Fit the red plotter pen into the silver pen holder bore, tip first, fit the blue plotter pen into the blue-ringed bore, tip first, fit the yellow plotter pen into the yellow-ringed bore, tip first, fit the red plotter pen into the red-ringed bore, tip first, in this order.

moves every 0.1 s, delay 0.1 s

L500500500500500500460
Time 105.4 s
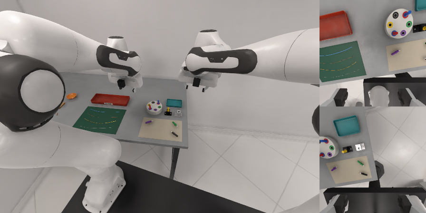C543 R548608395500600500595500469080e591537284 L450617407500600500595500468080e429531294

R502500499 L504502502500500500460
R505500498 L511505505500500500460
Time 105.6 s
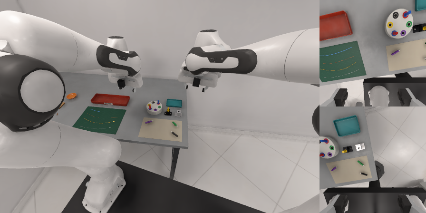C543 R548608395500600500595500469080e591537284 L450617407500600500595500468080e429531294

R511500497 L521511509
R515500496 L528518513500500500460
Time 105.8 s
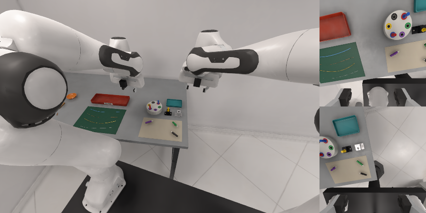C543 R549608395500600500595500469080e591537284 L453619408500600500595500469057e429530296

R520500494 L531525514500500500480
R523500492 L532531514
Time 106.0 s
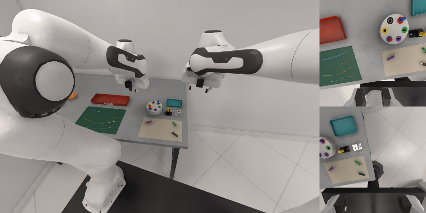C543 R553608393500600500595500469080e592536282 L460623411500600500595500469026e431530301

R525500491 L531535514
R526500492 L528539513
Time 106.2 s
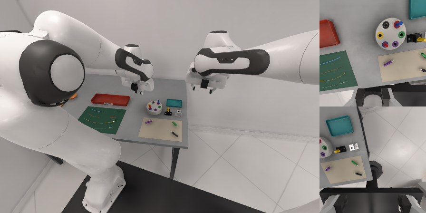C543 R559608392500600500595500469080e594535279 L467630414500600500595500469026e433529309

R526500491 L524541512
R526500491 L522542510
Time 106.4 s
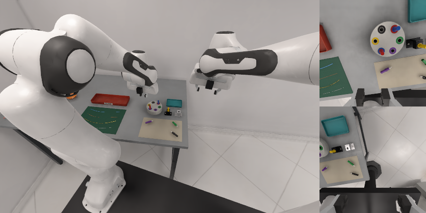C543 R564608390500600500595500469080e595533276 L473639417499600499595500469026e436530318

R524500493 L517541507
R520500494 L513536506
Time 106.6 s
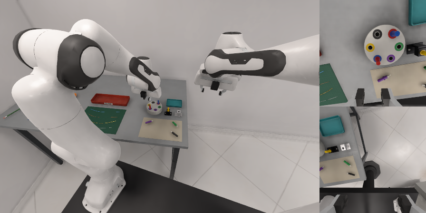C543 R570608388500600500595500469080e597532273 L477648419499600499595500469026e439532327

R515499494 L508528504
R511499496 L505520503
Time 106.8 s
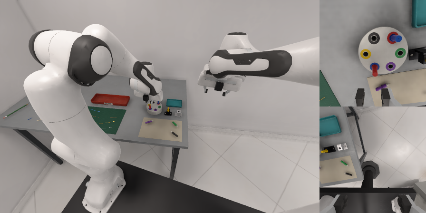C543 R574608386500600500595500469080e598532271 L480656420500600499595500469026e441534333

R506500498 L502511501
L501504500
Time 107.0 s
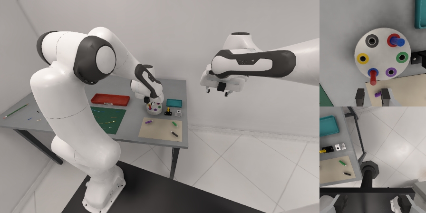C543 R576608386500600500595500469080e599531270 L481659421500600500595500468026e442535337

L500501500
hold
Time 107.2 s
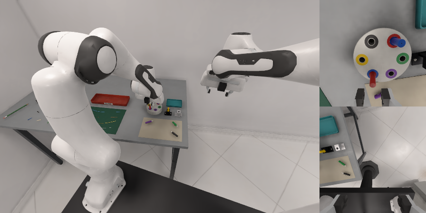C543 R576608386500600500595500469080e599531270 L481660421500600500595500468026e443536338

hold
hold
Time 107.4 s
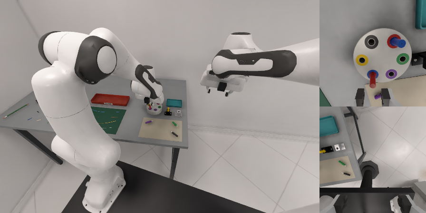C543 R576608386500600500595500469080e599531270 L481660421500600500595500468026e443536338

R500500500 L500505499
L500511499
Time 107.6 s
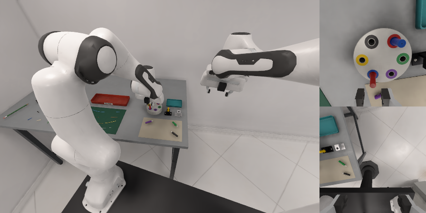C543 R576608386500600500595500469080e599531270 L481660421500600500595500468026e443536338

L500514499
L500513500
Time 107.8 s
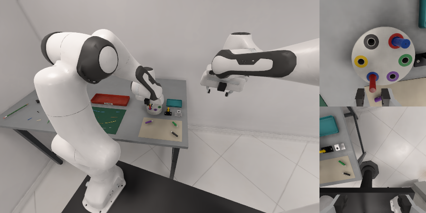C543 R576608386500600500595500469080e599531270 L481663421500600500595500469026e443536340

L500510500
L500507500
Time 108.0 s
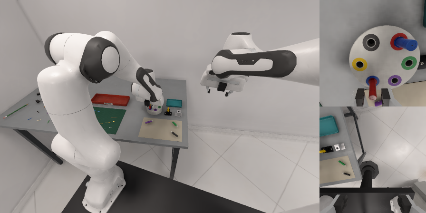C543 R576608386500600500595500469080e599531270 L481666421500600500595500468026e444537342

hold
L500501500
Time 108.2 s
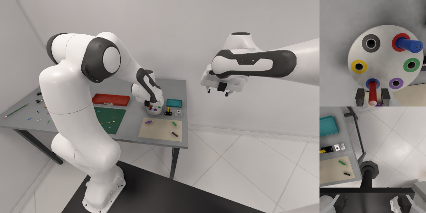C543 R576608386500600500595500469080e599531270 L481667421500600500595500468026e444538343

hold
hold
L500500500500500500474
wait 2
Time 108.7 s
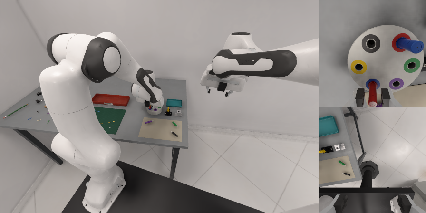C543 R576608386500600500595500469080e599531270 L481667421500600500595500468026e444538343

hold
hold
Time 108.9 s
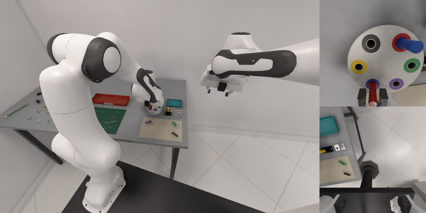C543 R576608386500600500595500469080e599531270 L481667421500600500595500468011e444538343

hold
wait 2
L500492500
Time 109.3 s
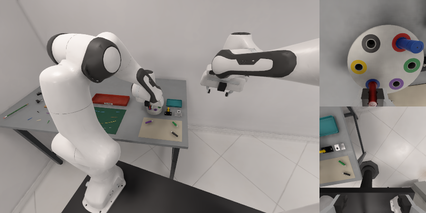C543 R576608386500600500595500469080e599531270 L481667421500600500595500468011e444538343

L500485500
L500479500
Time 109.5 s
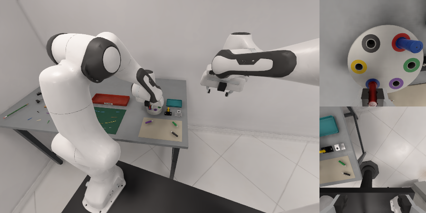C543 R576608386500600500595500469080e599531270 L481666421500600500595500468011e444538342

L501478500
L507475499
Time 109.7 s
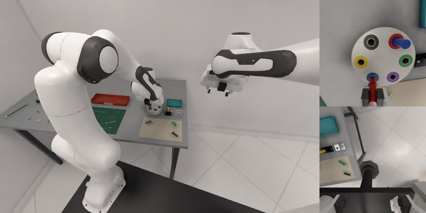C543 R576608386500600500595500469080e599531270 L481662421500600500595500468011e443536339

L516474498
L529477496
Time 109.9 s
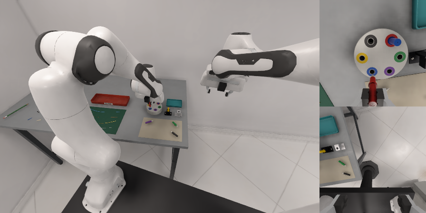C543 R576608386500600500595500469080e599531270 L482656421500600500595500468011e442535335

L539481494
L544488493
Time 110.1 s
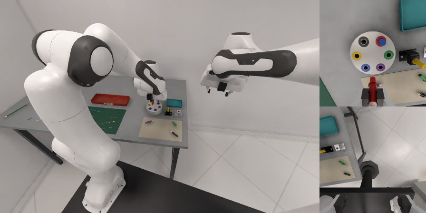C543 R576608386500600500595500469080e599531270 L488651420500600500595500469011e443534333

L547493493
L548498493
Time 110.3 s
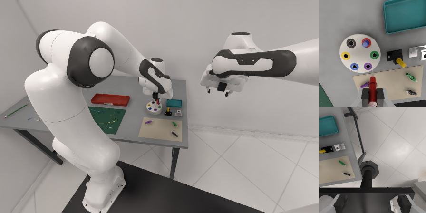C543 R576608386500600500595500469080e599531270 L498648418500600500595500469011e444534333

L549502493
L548507493
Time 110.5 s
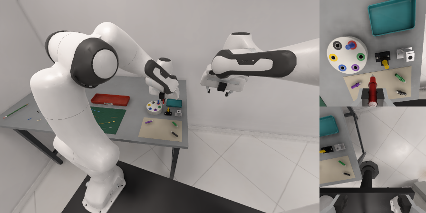C543 R576608386500600500595500469080e599531270 L508647417499600500595501469011e447535335

L546511493
L539514494
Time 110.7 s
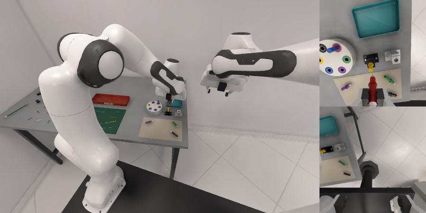C543 R576608386500600500595500469080e599531270 L519648415499600500595501469011e451538338

L530517496
L519516497
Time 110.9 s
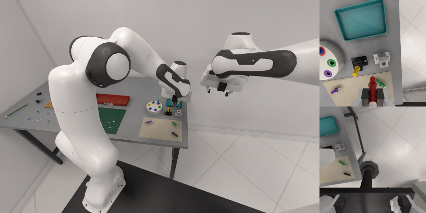C543 R576608386500600500595500469080e599531270 L528651414499600500595501469011e455540342

L511513498
L505506500
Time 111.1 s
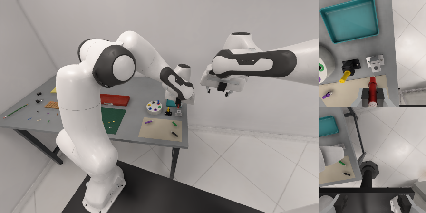C543 R576608386500600500595500469080e599531270 L533655413499600500595501468011e458543344

hold
hold
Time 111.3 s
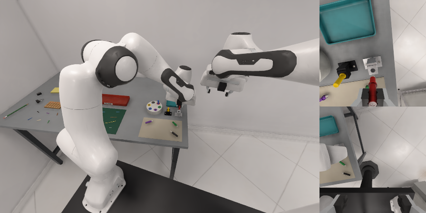C543 R576608386500600500595500469080e599531270 L534657413500600500595500468011e459544346

hold
L500501500
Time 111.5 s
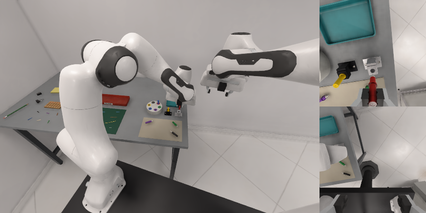C543 R576608386500600500595500469080e599531270 L534657413500600500595500468011e459544346

L500503500
L500504499
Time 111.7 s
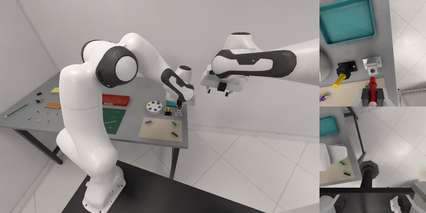C543 R576608386500600500595500469080e599531270 L534657413500600500595500468011e459544346

L499505499
L499505500
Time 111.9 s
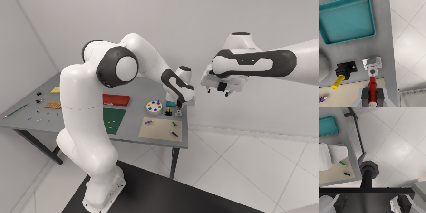C543 R576608386500600500595500469080e599531270 L534658413500600500595500468011e459544346

L500506500
L500506500
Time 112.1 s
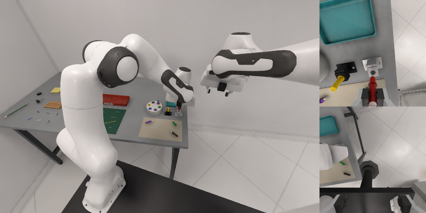C543 R576608386500600500595500469080e599531270 L534659413500600500595500468011e459544346

L500505500
L500505500
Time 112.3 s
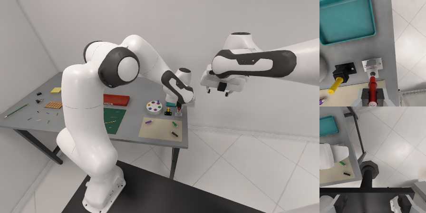C543 R576608386500600500595500469080e599531270 L534660413500600500595500468011e460545347

L500505500
L500505500
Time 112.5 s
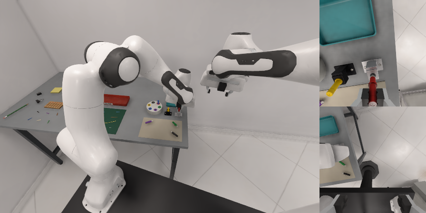C543 R576608386500600500595500469080e599531270 L534662413500600500595500468011e460545347

L500506500
L500506500
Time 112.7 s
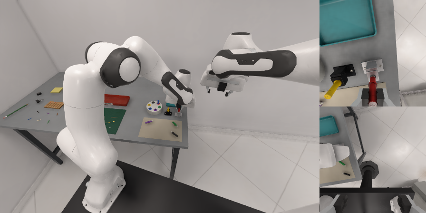C543 R576608386500600500595500469080e599531270 L534663413500600500595500468011e460546348

L500505500
L500506500
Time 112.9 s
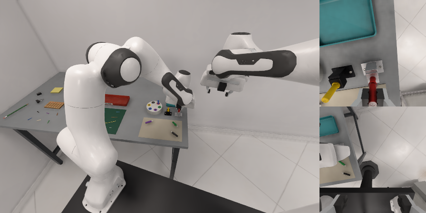C543 R576608386500600500595500469080e599531270 L534664413500600500595500468011e461546348

L500506500
L500505500
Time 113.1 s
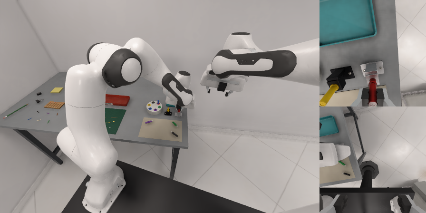C543 R576608386500600500595500469080e599531270 L534665413500600500595500468011e461547349

L500505500
L500505500
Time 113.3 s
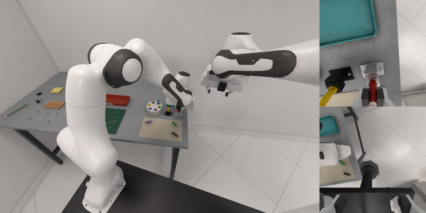C543 R576608386500600500595500469080e599531270 L534666413500600500595500468011e461547349

L500503500
hold
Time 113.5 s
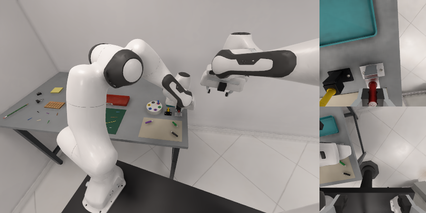C543 R576608386500600500595500469080e599531270 L534667413500600500595500468011e462547350

hold
L500501500500500500515
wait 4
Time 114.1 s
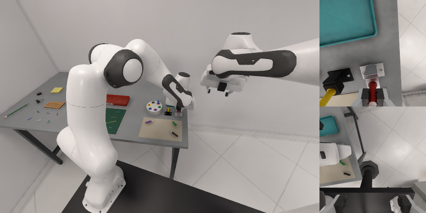C543 R576608386500600500595500469080e599531270 L534667413500600500595500468011e462548350

hold
L500499500
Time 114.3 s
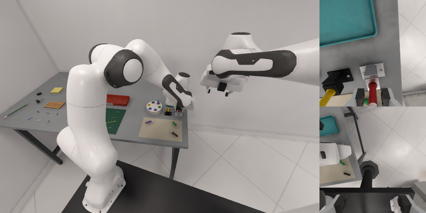C543 R576608386500600500595500469080e599531270 L534667413500600500595500468026e462548350

L500492500
L499485500
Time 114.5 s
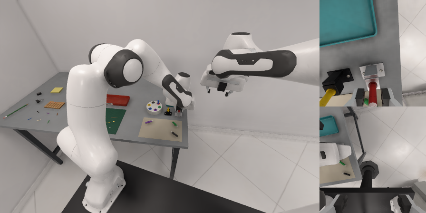C543 R576608386500600500595500469080e599531270 L534667413500600500595500468026e462548350

L496480502
L491481505
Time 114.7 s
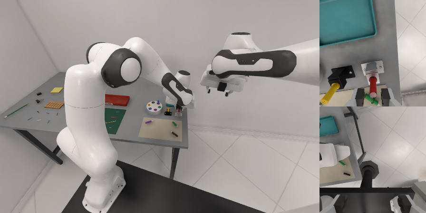C543 R576608386500600500595500469080e599531270 L534663413500600500595500468026e461546349

L480484513
L469488519
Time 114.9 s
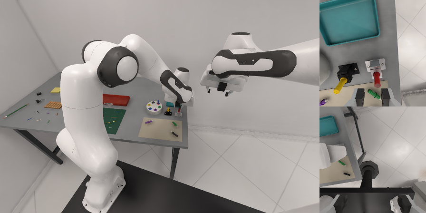C543 R576608386500600500595500469080e599531270 L531659414500600500595500468026e459544347

L461493524
L458496525
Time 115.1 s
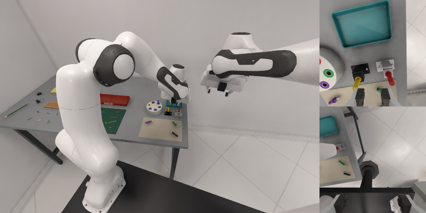C543 R576608386500600500595500469080e599531270 L523657419500600500595500468026e456543346

L457499525
L458502525
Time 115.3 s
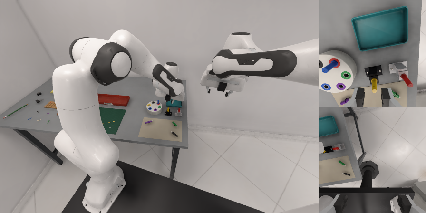C543 R576608386500600500595500469080e599531270 L514656425500600500595500468026e453542346

L463505522
L469507518
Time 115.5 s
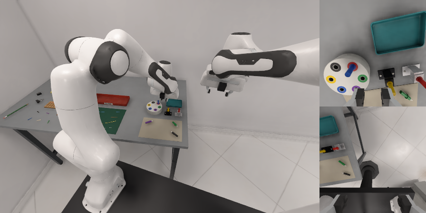C543 R576608386500600500595500469080e599531270 L505657430500600500595500468026e450541347

L478508513
L486507509
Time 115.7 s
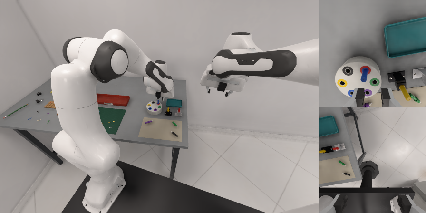C543 R576608386500600500595500469080e599531270 L499658434500600500595500468026e449542348

L494504504
hold
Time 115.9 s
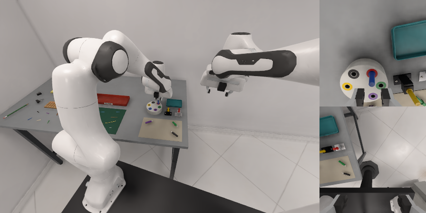C543 R576608386500600500595500469080e599531270 L496660435500600500595500468026e448543350

hold
L500500500
L500501500
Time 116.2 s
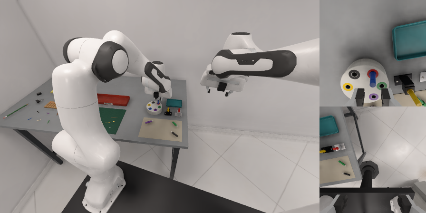C543 R576608386500600500595500469080e599531270 L496660435500600500595500468026e448543350

L500506500
L500511500
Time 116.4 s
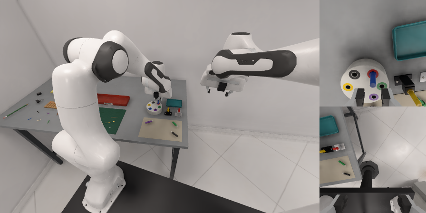C543 R576608386500600500595500469080e599531270 L496660435500600500595500468026e448543350

L500514500
L500513500
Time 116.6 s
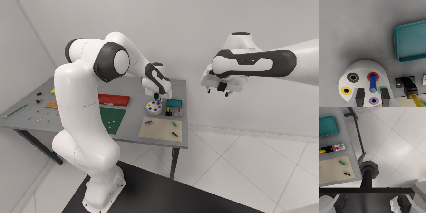C543 R576608386500600500595500469080e599531270 L496663435500600500595500468026e449544351

L500510500
L500507500
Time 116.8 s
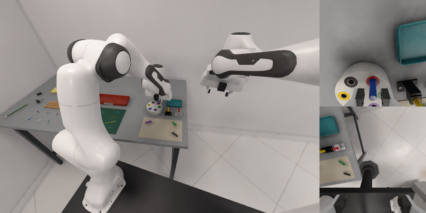C543 R576608386500600500595500469080e599531270 L496666435500600500595500468026e449545353

L500503500
hold
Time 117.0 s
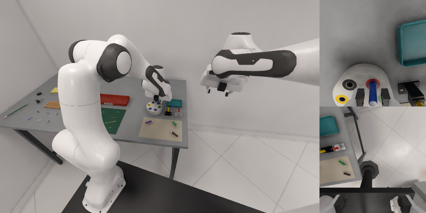C543 R576608386500600500595500469080e599531270 L496667435500600500595500468026e449545354

hold
L500500500500500500474
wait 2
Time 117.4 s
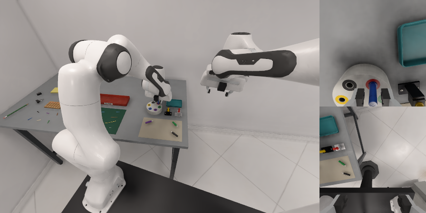C543 R576608386500600500595500469080e599531270 L496667435500600500595500468026e449545354

hold
hold
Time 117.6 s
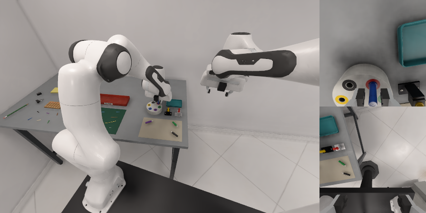C543 R576608386500600500595500469080e599531270 L496667435500600500595500468014e449545354

hold
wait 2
L500493500
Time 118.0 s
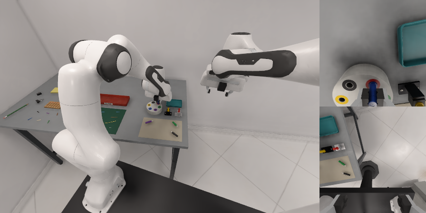C543 R576608386500600500595500469080e599531270 L496667435500600500595500468011e449545354

L500486500
L500480500
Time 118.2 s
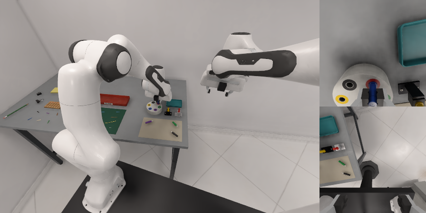C543 R576608386500600500595500469080e599531270 L496666435500600500595500468011e449545353

L500480499
L496481496
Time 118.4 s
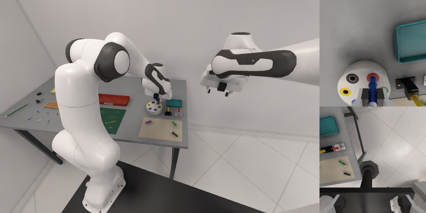C543 R576608386500600500595500469080e599531270 L496662435500600500595500468011e448543351

L490484490
L481489483
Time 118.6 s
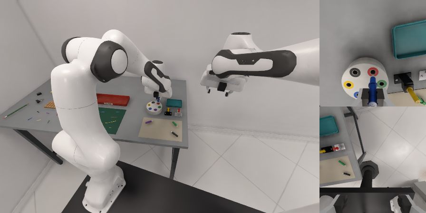C543 R576608386500600500595500469080e599531270 L495658434500600500595500468011e447541348

L475494476
L475499476
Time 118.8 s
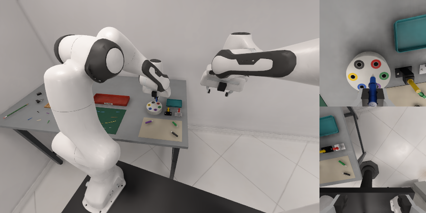C543 R576608386500600500595500469080e599531270 L491655431500600500595500468011e445539344

L479503479
L484506485
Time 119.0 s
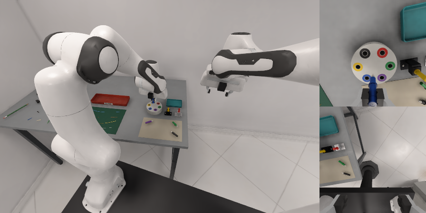C543 R576608386500600500595500469080e599531270 L486654425500600501595500468011e443536339

L489506490
L495504496
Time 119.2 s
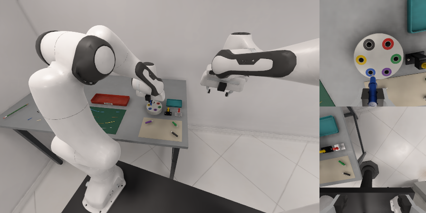C543 R576608386500600500595500469080e599531270 L482656422500600500595500468011e442535336

hold
L500501500
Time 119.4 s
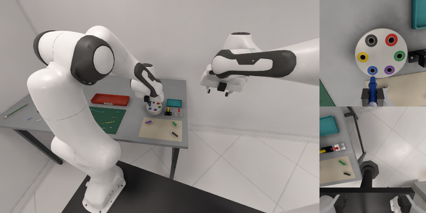C543 R576608386500600500595500469080e599531270 L481657421500600500595500468011e442535336

hold
hold
L500502500
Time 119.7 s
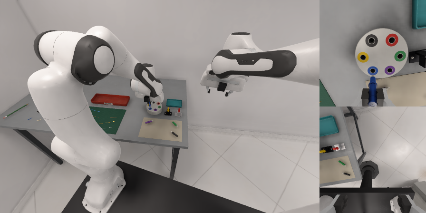C543 R576608386500600500595500469080e599531270 L481657421500600500595500468011e442535336

L500504500
L500505500
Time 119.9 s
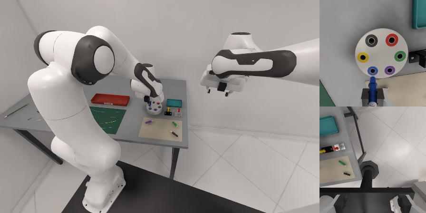C543 R576608386500600500595500469080e599531270 L481657421500600500595500468011e442535336

L500505500
L500505500
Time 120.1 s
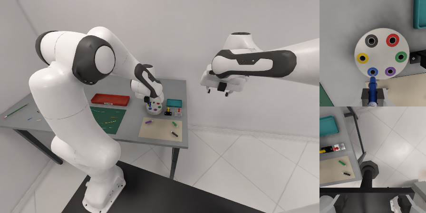C543 R576608386500600500595500469080e599531270 L481658421500600500595500468011e442535337

L500506500
L500506500
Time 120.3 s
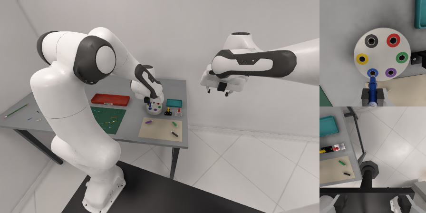C543 R576608386500600500595500469080e599531270 L481659421500600500595500469011e442535338

L500506500
L500505500
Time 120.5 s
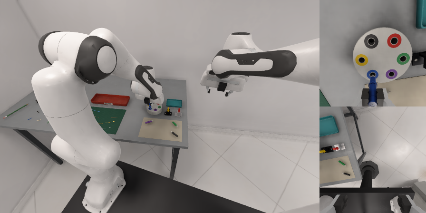C543 R576608386500600500595500469080e599531270 L481661421500600500595500469011e443536339

L500505500
L500505500
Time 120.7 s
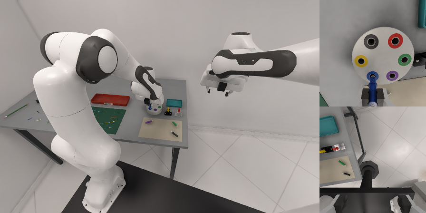C543 R576608386500600500595500469080e599531270 L481662421500600500595500469011e443536339

L500505500
L500505500
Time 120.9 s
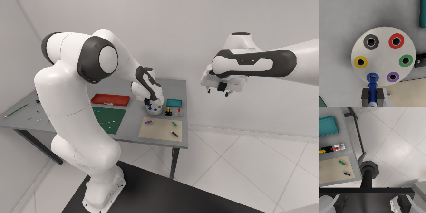C543 R576608386500600500595500469080e599531270 L481663421500600500595500468011e443537340

L500506500
L500506500
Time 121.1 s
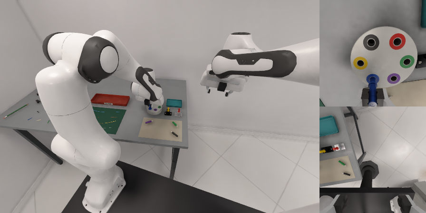C543 R576608386500600500595500469080e599531270 L481664421500600500595500468011e443537341

L500505500
L500505500
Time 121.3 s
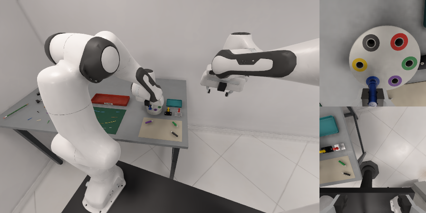C543 R576608386500600500595500469080e599531270 L481666421500600500595500468011e443537342

L500505500
L500503500
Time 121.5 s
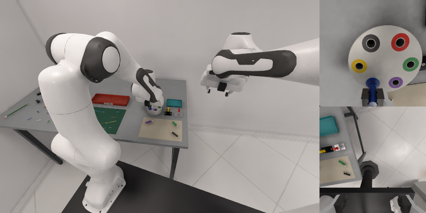C543 R576608386500600500595500469080e599531270 L481667421500600500595500468011e444538343

hold
hold
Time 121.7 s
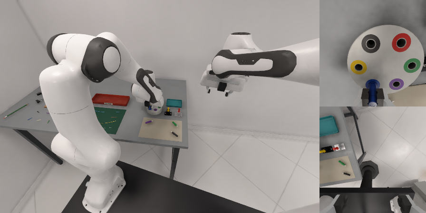C543 R576608386500600500595500469080e599531270 L481667421500600500595500468011e444538343

L500500500
hold
hold
hold
L500500500500500500515
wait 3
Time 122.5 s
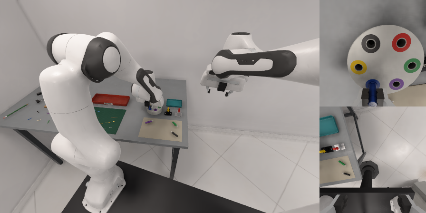C543 R576608386500600500595500469080e599531270 L481667421500600500595500468016e444538343

hold
hold
L500497500
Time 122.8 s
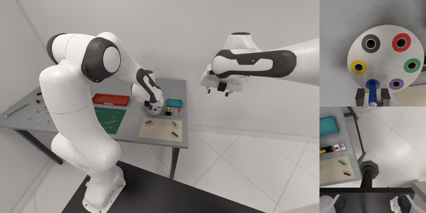C543 R576608386500600500595500469080e599531270 L481667421500600500595500468026e444538343

L500490500
L501484499
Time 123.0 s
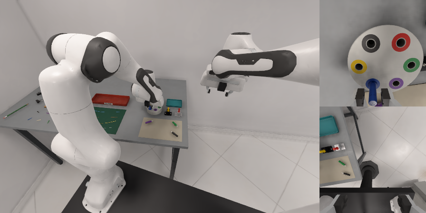C543 R576608386500600500595500469080e599531270 L481666421500600500595500468026e444538343

L506480499
L515481498
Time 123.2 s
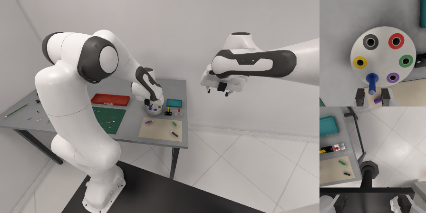C543 R576608386500600500595500469080e599531270 L481662420500600500595500469026e443537340

L528484496
L540490494
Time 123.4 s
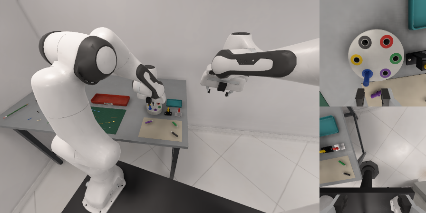C543 R576608386500600500595500469080e599531270 L485658420500600500595500469026e443536338

L548495493
L548500492
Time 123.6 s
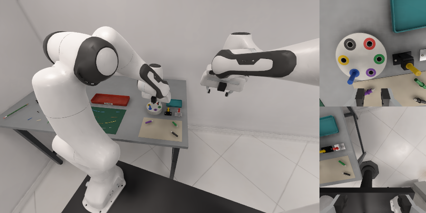C543 R576608386500600500595500469080e599531270 L495656419500600500595500469026e445536337

L543504493
L534507495
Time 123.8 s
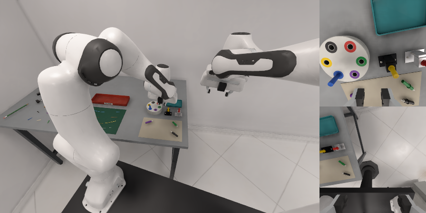C543 R576608386500600500595500469080e599531270 L506656417500600500595500469026e448537339

L523509497
L513508498
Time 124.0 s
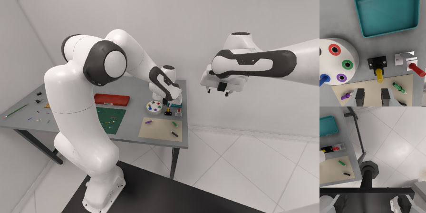C543 R576608386500600500595500469080e599531270 L512658416499600500595501469026e451539341

L506504499
hold
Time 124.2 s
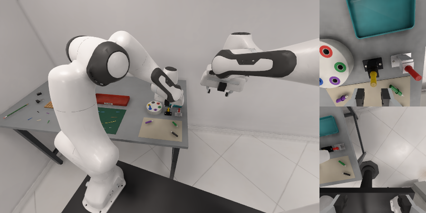C543 R576608386500600500595500469080e599531270 L515660415500600500595500469026e452540343

hold
hold
L499506500
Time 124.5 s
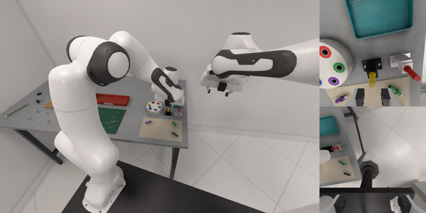C543 R576608386500600500595500469080e599531270 L515660415500600500595500468026e452540343

L499512499
L499515499
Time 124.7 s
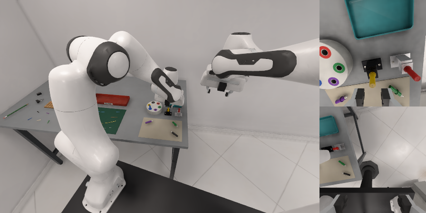C543 R576608386500600500595500469080e599531270 L515660416500600500595500468026e453540344

L500512500
L501509500
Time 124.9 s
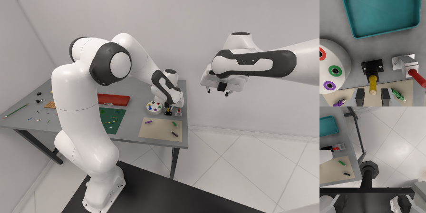C543 R576608386500600500595500469080e599531270 L514664415500600500595500468026e453541345

L500507500
hold
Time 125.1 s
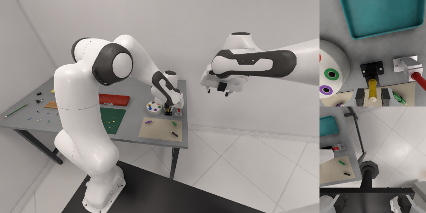C543 R576608386500600500595500469080e599531270 L515666415500600500595500468026e454542346

hold
hold
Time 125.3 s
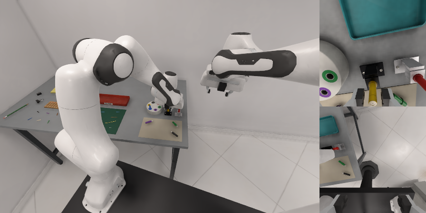C543 R576608386500600500595500469080e599531270 L515667415500600500595500468026e454543347

L500500500500500500474
hold
hold
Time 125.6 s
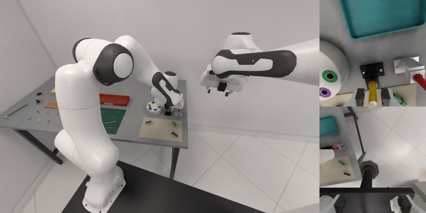C543 R576608386500600500595500469080e599531270 L515667415500600500595500468026e454543347

hold
hold
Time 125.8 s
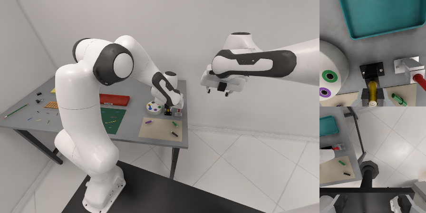C543 R576608386500600500595500469080e599531270 L515667415500600500595500468011e454543347

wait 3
L500492500
L500484500
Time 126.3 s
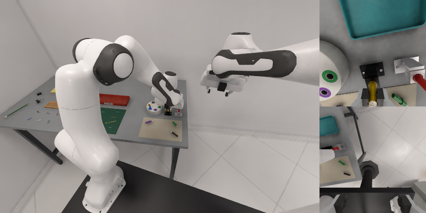C543 R576608386500600500595500469080e599531270 L515667415500600500595500468011e454543347

L500478501
L498478501
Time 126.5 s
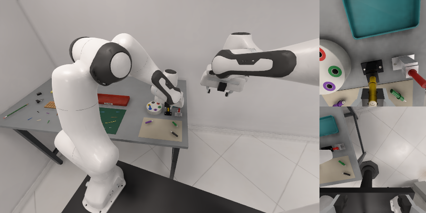C543 R576608386500600500595500469080e599531270 L515662415500600500595500468011e453541345

L489480505
L479484509
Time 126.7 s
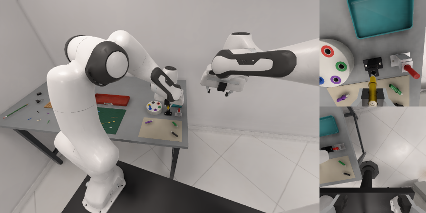C543 R576608386500600500595500469080e599531270 L514657416500600500595500468011e452540342

L466489515
L458492519
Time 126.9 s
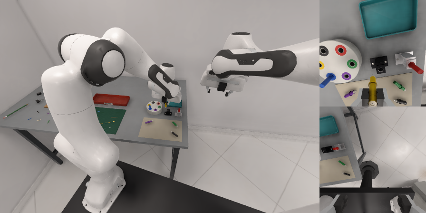C543 R576608386500600500595500469080e599531270 L510655417500600500595500468011e450538340

L453497520
L454501520
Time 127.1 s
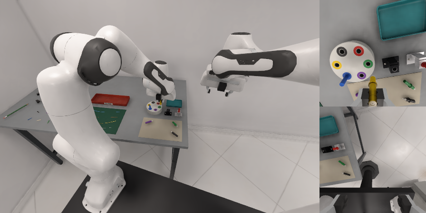C543 R576608386500600500595500469080e599531270 L498653423500600500595500468011e447537339

L459504518
L466506515
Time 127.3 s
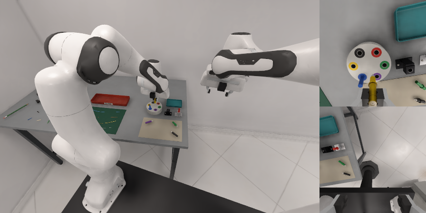C543 R576608386500600500595500469080e599531270 L488653427500600500595500468011e444536339

L476508510
L485508507
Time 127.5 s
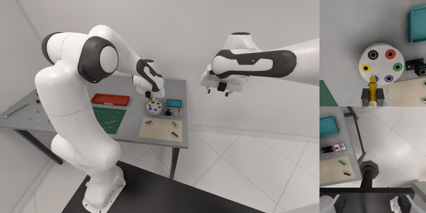C543 R576608386500600500595500469080e599531270 L481655430500600500595500468011e443537340

L493505503
hold
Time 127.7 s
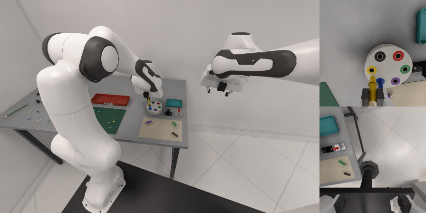C543 R576608386500600500595500469080e599531270 L479657431500600500595500468011e442537342

hold
L500500500
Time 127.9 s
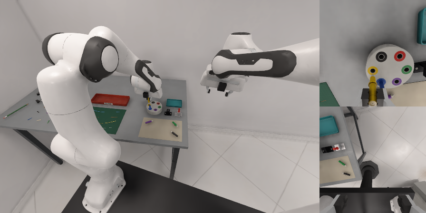C543 R576608386500600500595500469080e599531270 L478657431500600500595500468011e442537342

hold
L500502500
L500504500
L500506500
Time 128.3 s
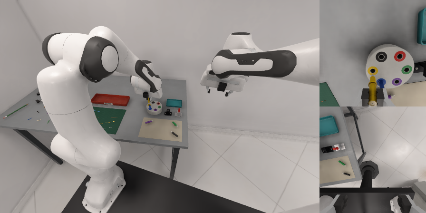C543 R576608386500600500595500469080e599531270 L478657431500600500595500468011e442537342

L500506500
L500506500
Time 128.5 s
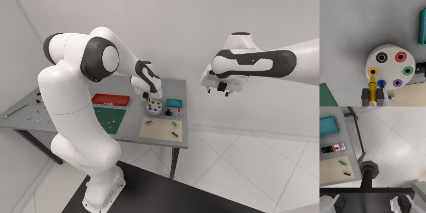C543 R576608386500600500595500469080e599531270 L478658431500600500595500468011e442538343

L500505500
L500505500
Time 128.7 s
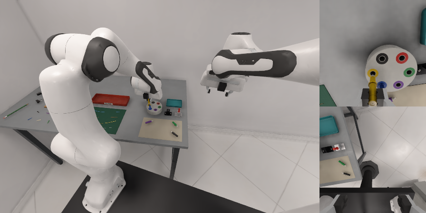C543 R576608386500600500595500469080e599531270 L478659431500600500595500468011e443538344

L500505500
L500505500
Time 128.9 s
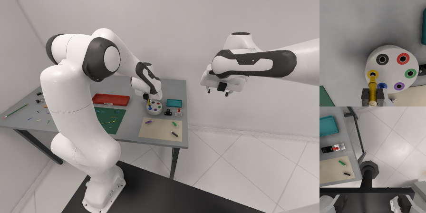C543 R576608386500600500595500469080e599531270 L478660431500600500595500468011e443539345

L500505500
L500506499
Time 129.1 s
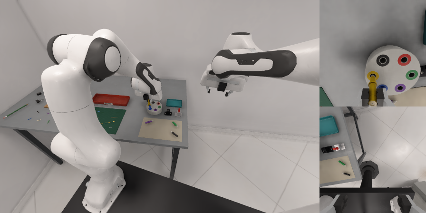C543 R576608386500600500595500469080e599531270 L478662431500600500595500468011e443539345

L500506499
L500505500
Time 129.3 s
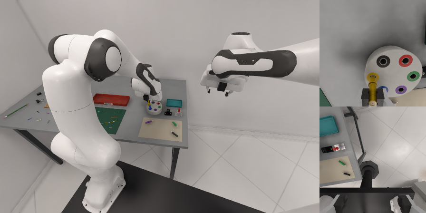C543 R576608386500600500595500469080e599531270 L478663431500600500595500468011e443539346

L500505500
L500505500
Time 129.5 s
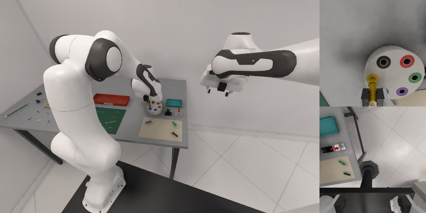C543 R576608386500600500595500469080e599531270 L478664431500600500595500468011e443540347

L500505500
L500506500
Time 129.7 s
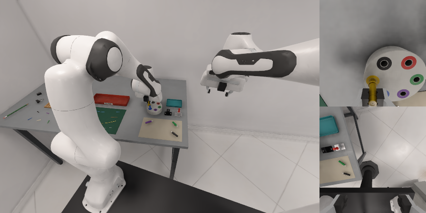C543 R576608386500600500595500469080e599531270 L478665431500600500595500468011e444540347

L500505500
L500503500
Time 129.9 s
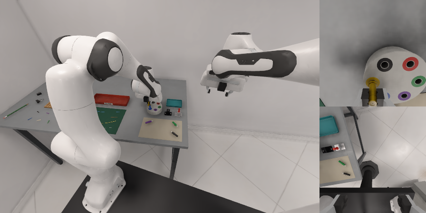C543 R576608386500600500595500469080e599531270 L478666431500600500595500468011e444541348

hold
hold
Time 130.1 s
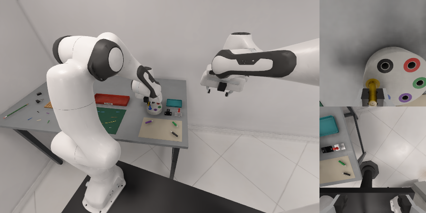C543 R576608386500600500595500469080e599531270 L478667431500600500595500468011e444541348

L500501500500500500515
hold
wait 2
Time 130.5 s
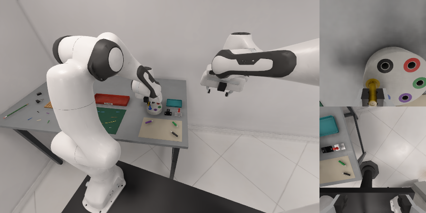C543 R576608386500600500595500469080e599531270 L478667431500600500595500468011e444541348

L500499500
L500492500
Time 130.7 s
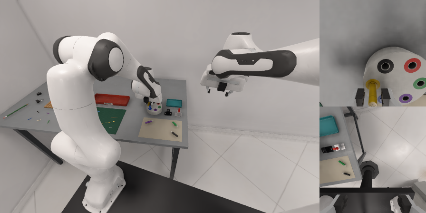C543 R576608386500600500595500469080e599531270 L478667431500600500595500468026e444541349

L501484500
L506481499
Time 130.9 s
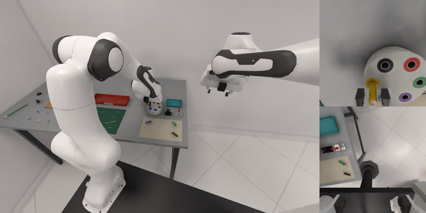C543 R576608386500600500595500469080e599531270 L478666431500600500595500468026e444540348

L513482496
L526485492
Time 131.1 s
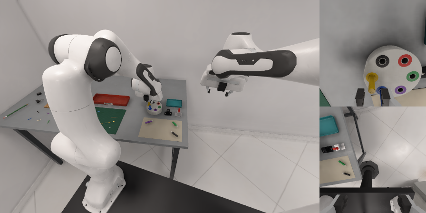C543 R576608386500600500595500469080e599531270 L479662431500600500595500469026e443539345

L537488488
L545493485
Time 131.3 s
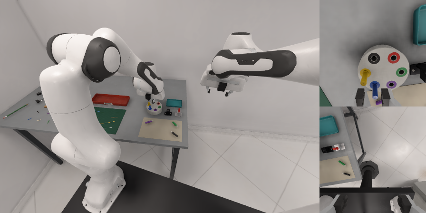C543 R576608386500600500595500469080e599531270 L485658429500600500595500469026e444538343

L548496484
L549498484
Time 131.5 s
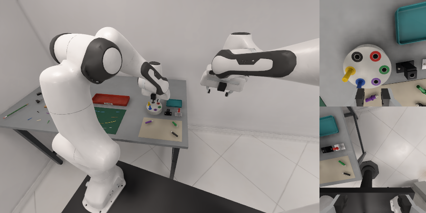C543 R576608386500600500595500469080e599531270 L494656426500600500595500469026e446538342

L549500484
L549501484
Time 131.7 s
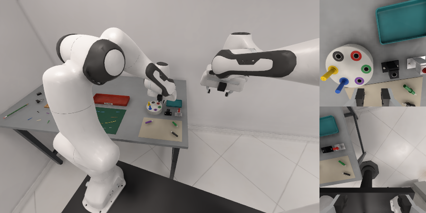C543 R576608386500600500595500469080e599531270 L505656422500600500595500469026e449539342

L548504484
L543505486
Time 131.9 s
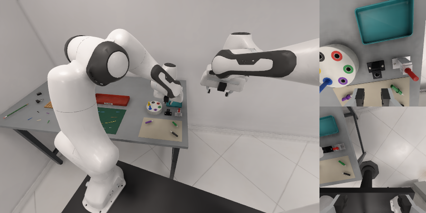C543 R576608386500600500595500469080e599531270 L516656419499600500595501469026e453540343

L536507488
L526507492
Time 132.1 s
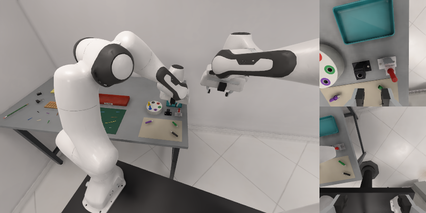C543 R576608386500600500595500469080e599531270 L526657416499600500595501469026e456542345

L517506494
L508503498
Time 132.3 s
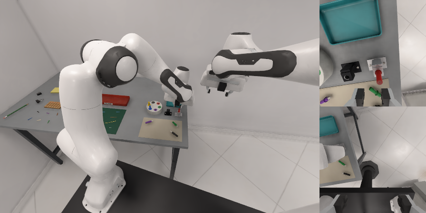C543 R576608386500600500595500469080e598531270 L532659413499600500595501469026e459544346

hold
hold
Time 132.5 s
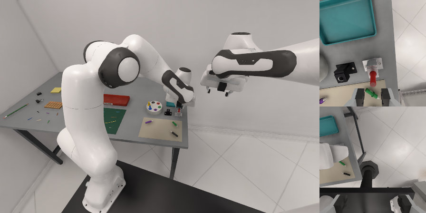C543 R576608386500600500595500469080e599531270 L534660413500600500595500469026e460545346

hold
L500500500
L500501500
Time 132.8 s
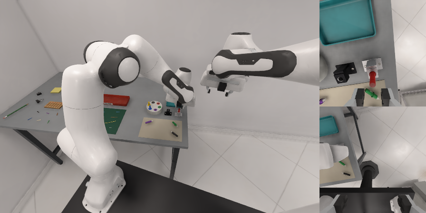C543 R576608386500600500595500469080e599531270 L534660413500600500595500468026e460545346

L500506500
L500512500
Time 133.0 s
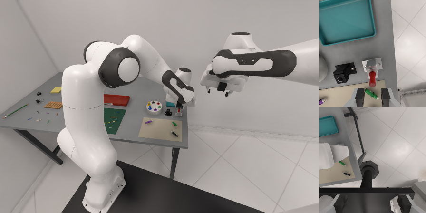C543 R576608386500600500595500469080e599531270 L534660413500600500595500468026e460545346

L499514500
L499513500
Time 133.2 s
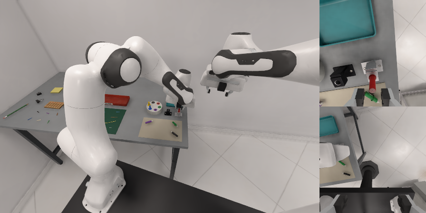C543 R576608386500600500595500469080e599531270 L534663413500600500595500468026e461546347

L500510500
L500507500
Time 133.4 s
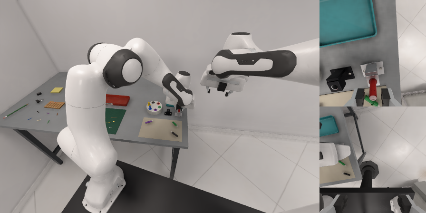C543 R576608386500600500595500469080e599531270 L534666413500600500595500468026e462547349

L500503500
hold
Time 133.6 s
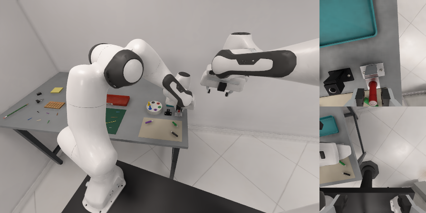C543 R576608386500600500595500469080e599531270 L534667413500600500595500468026e462547349

hold
L500500500500500500474
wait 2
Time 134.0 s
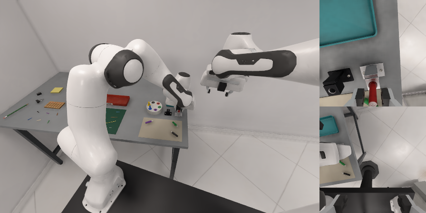C543 R576608386500600500595500469080e599531270 L534667413500600500595500468026e462547349

hold
hold
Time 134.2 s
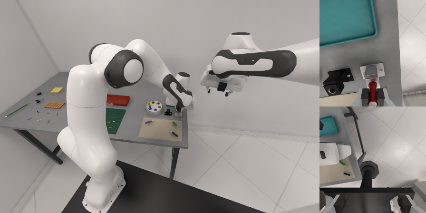C543 R576608386500600500595500469080e599531270 L534667413500600500595500468011e462547349

hold
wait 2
L500491500
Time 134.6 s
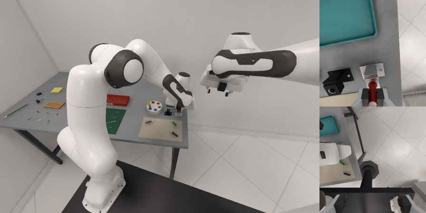C543 R576608386500600500595500469080e599531270 L534667413500600500595500468011e462547349

L500483500
L499477500
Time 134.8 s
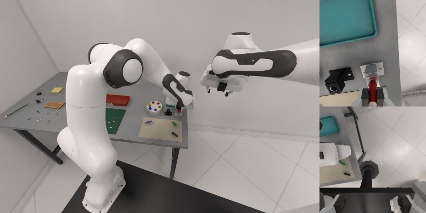C543 R576608386500600500595500469080e599531270 L534665413500600500595500468011e462547349

L496477502
L487479508
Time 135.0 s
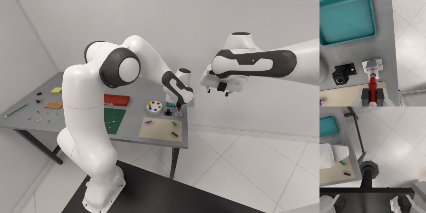C543 R576608386500600500595500469080e599531270 L534660413500600500595500468011e460545347

L476484515
L464490522
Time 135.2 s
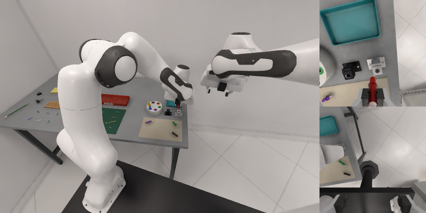C543 R576608386500600500595500469080e599531270 L530655415500600501595500468011e458543345

L457494526
L454497528
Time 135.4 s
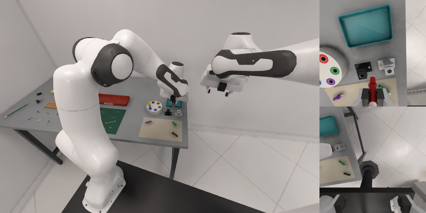C543 R576608386500600500595500469080e599531270 L521653420500600500595500468011e455541344

L454501527
L458504524
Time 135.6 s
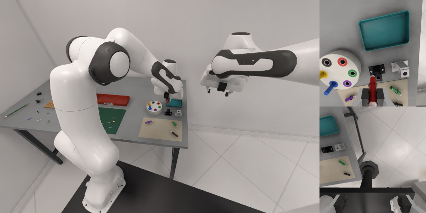C543 R576608386500600500595500469080e599531270 L511653427500600500595500468011e452541344

L464507521
L475508515
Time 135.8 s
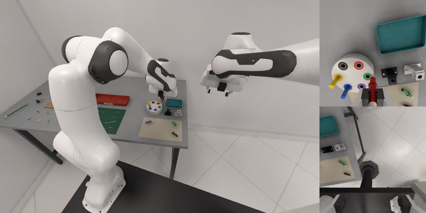C543 R576608386500600500595500469080e599531270 L502654432500600500595500468011e450541346

L484508510
L493504504
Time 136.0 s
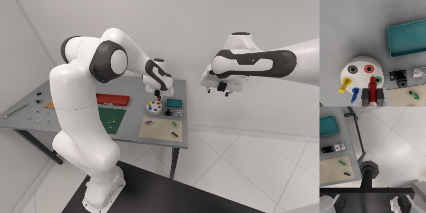C543 R576608386500600500595500469080e599531270 L497656435500600500595500468011e448541347

hold
L500500500
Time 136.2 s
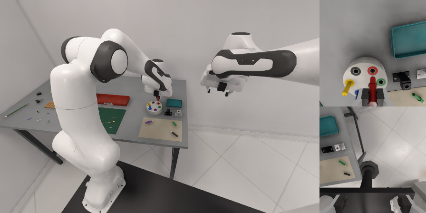C543 R576608386500600500595500469080e599531270 L496657435500600500595500468011e448542348

hold
hold
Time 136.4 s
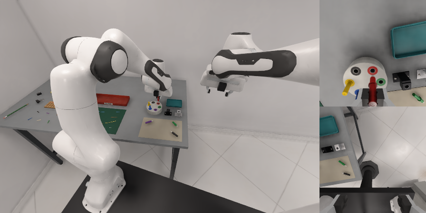C543 R576608386500600500595500469080e599531270 L496657435500600500595500468011e448542348

hold
L500501500
L500503500
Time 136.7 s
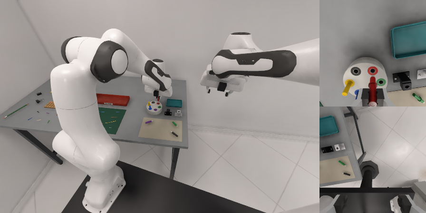C543 R576608386500600500595500469080e599531270 L496657435500600500595500468011e448542348

L500505500
L500505500
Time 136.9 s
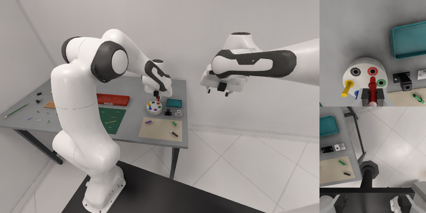C543 R576608386500600500595500469080e599531270 L496658435500600500595500468011e448542349

L500505500
L500505500
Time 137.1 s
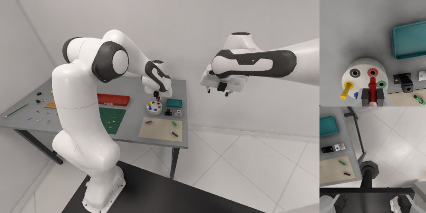C543 R576608386500600500595500469080e599531270 L496659435500600500595500468011e448542349

L500506500
L500506500
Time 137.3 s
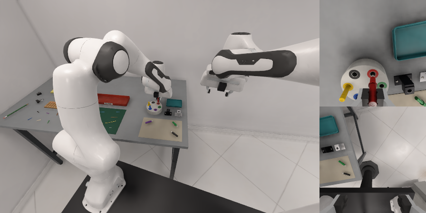C543 R576608386500600500595500469080e599531270 L496660435500600500595500468011e449543350

L500505500
L500505500
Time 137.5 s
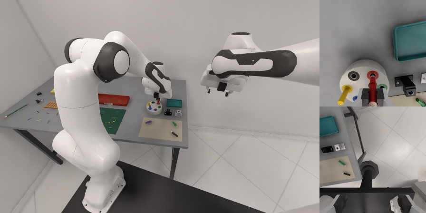C543 R576608386500600500595500469080e599531270 L496661435500600500595500468011e449543350

L500505500
L500506500
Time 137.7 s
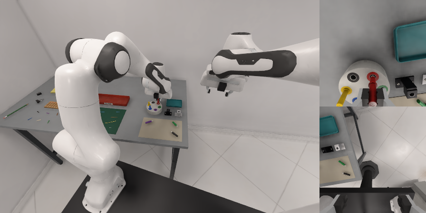C543 R576608386500600500595500469080e599531270 L496662435500600500595500468011e449544351

L500505500
L500505500
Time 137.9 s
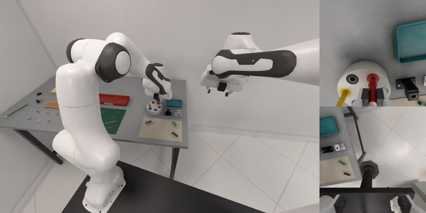C543 R576608386500600500595500469080e599531270 L496664435500600500595500468011e449544352

L500505500
L500506500
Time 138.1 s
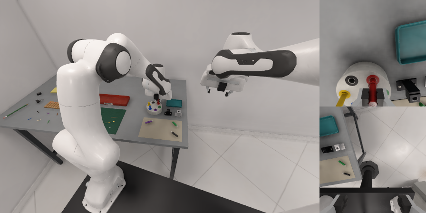C543 R576608386500600500595500469080e599531270 L496665435500600500595500468011e450544352

L500506500
L500505500
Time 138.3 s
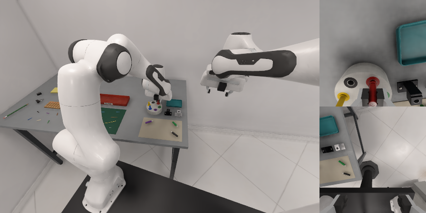C543 R576608386500600500595500469080e599531270 L496666435500600500595500468011e450545353

L500503500
hold
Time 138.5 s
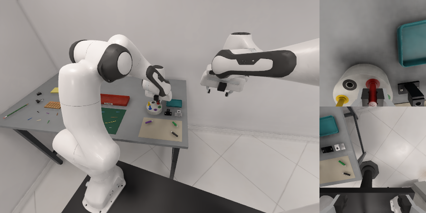C543 R576608386500600500595500469080e599531270 L496667435500600500595500468011e450545353

L500501500
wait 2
L500501500500500500540
L500501500500500500540
L500501500500500500540
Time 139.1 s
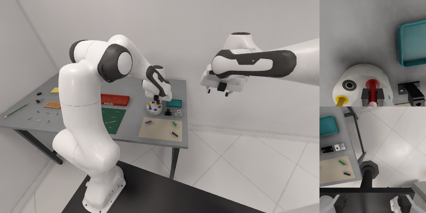C543 R576608386500600500595500469080e599531270 L496667435500600500595500468011e450545354

L500501500500500500540
L500500500500500500540
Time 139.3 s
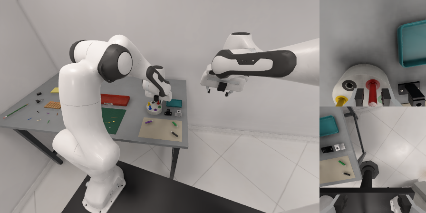C543 R576608386500600500595500469080e599531270 L496667435500600500595500468038e450546354

L500500500500500500531
hold
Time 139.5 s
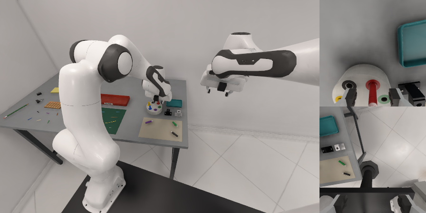C543 R576608386500600500595500469080e599531270 L496667435500600500595500468051e450546354

L500500500
hold
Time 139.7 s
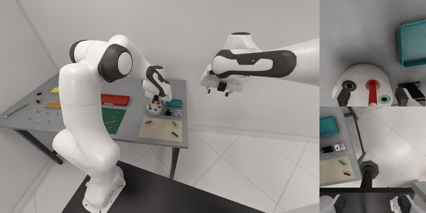C543 R576608386500600500595500469080e599531270 L496667435500600500595500468080e450546354

hold
L500495500
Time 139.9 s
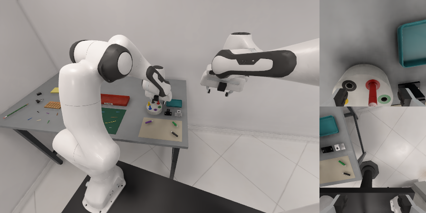C543 R576608386500600500595500469080e599531270 L496667435500600500595500468080e450546354

L500487500
L500475499
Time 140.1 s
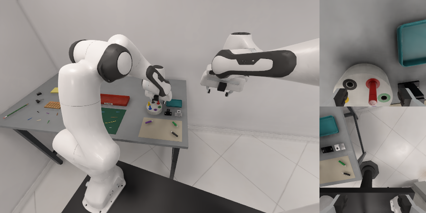C543 R576608386500600500595500469080e599531270 L496666435500600500595500468080e450545353

L500464498
L498457494
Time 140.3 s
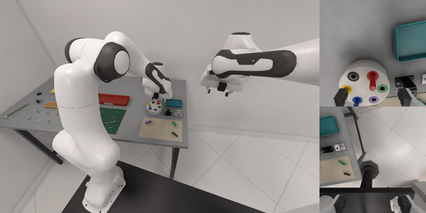C543 R576608386500600500595500469080e599531270 L496660435500600500595500468080e449543350

L496454488
L494458483
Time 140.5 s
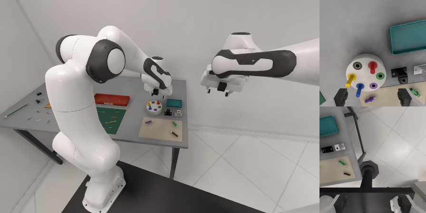C543 R576608386500600500595500469080e599531270 L495650433500600501595500468080e447540345

L494465480499500500500
L494475481
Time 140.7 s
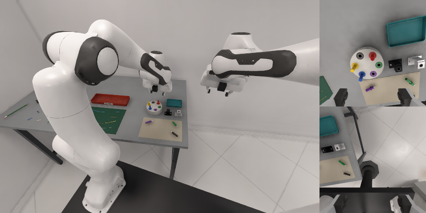C543 R576608386500600500595500469080e599531270 L494641429500600501595500468080e445536338

L494484485
L496492490
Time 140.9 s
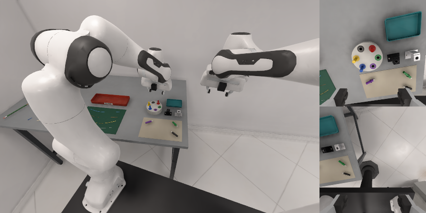C543 R576608386500600500595500469080e599531270 L493636425500600501595500468080e443533331

hold
L500500499
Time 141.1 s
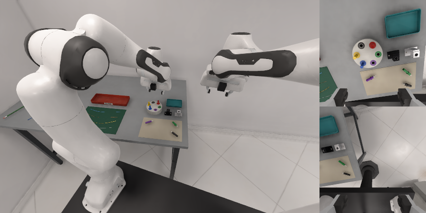C543 R576608386500600500595500469080e599531270 L492634423500600500595500468080e442532328

hold
hold
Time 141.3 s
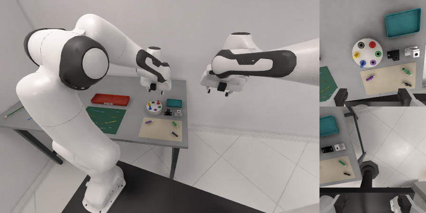C543 R576608386500600500595500469080e599531270 L492635423500600500595500468080e442532328

hold
hold
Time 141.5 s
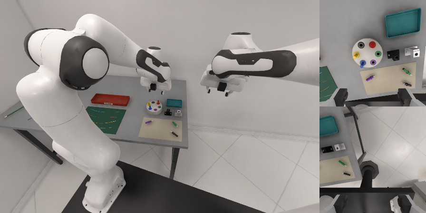C543 R576608386500600500595500469080e599531270 L492635423500600500595500468080e442532328

hold
hold
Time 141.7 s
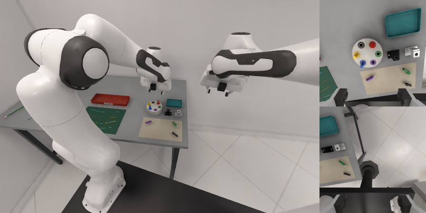C543 R576608386500600500595500469080e599531270 L492635423500600500595500468080e442532328

hold
hold
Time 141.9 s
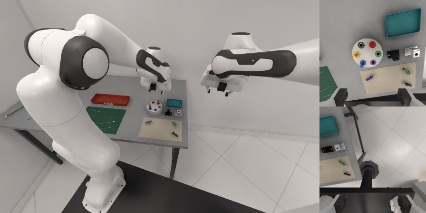C543 R576608386500600500595500469080e599531270 L492635423500600500595500468080e442532328

done
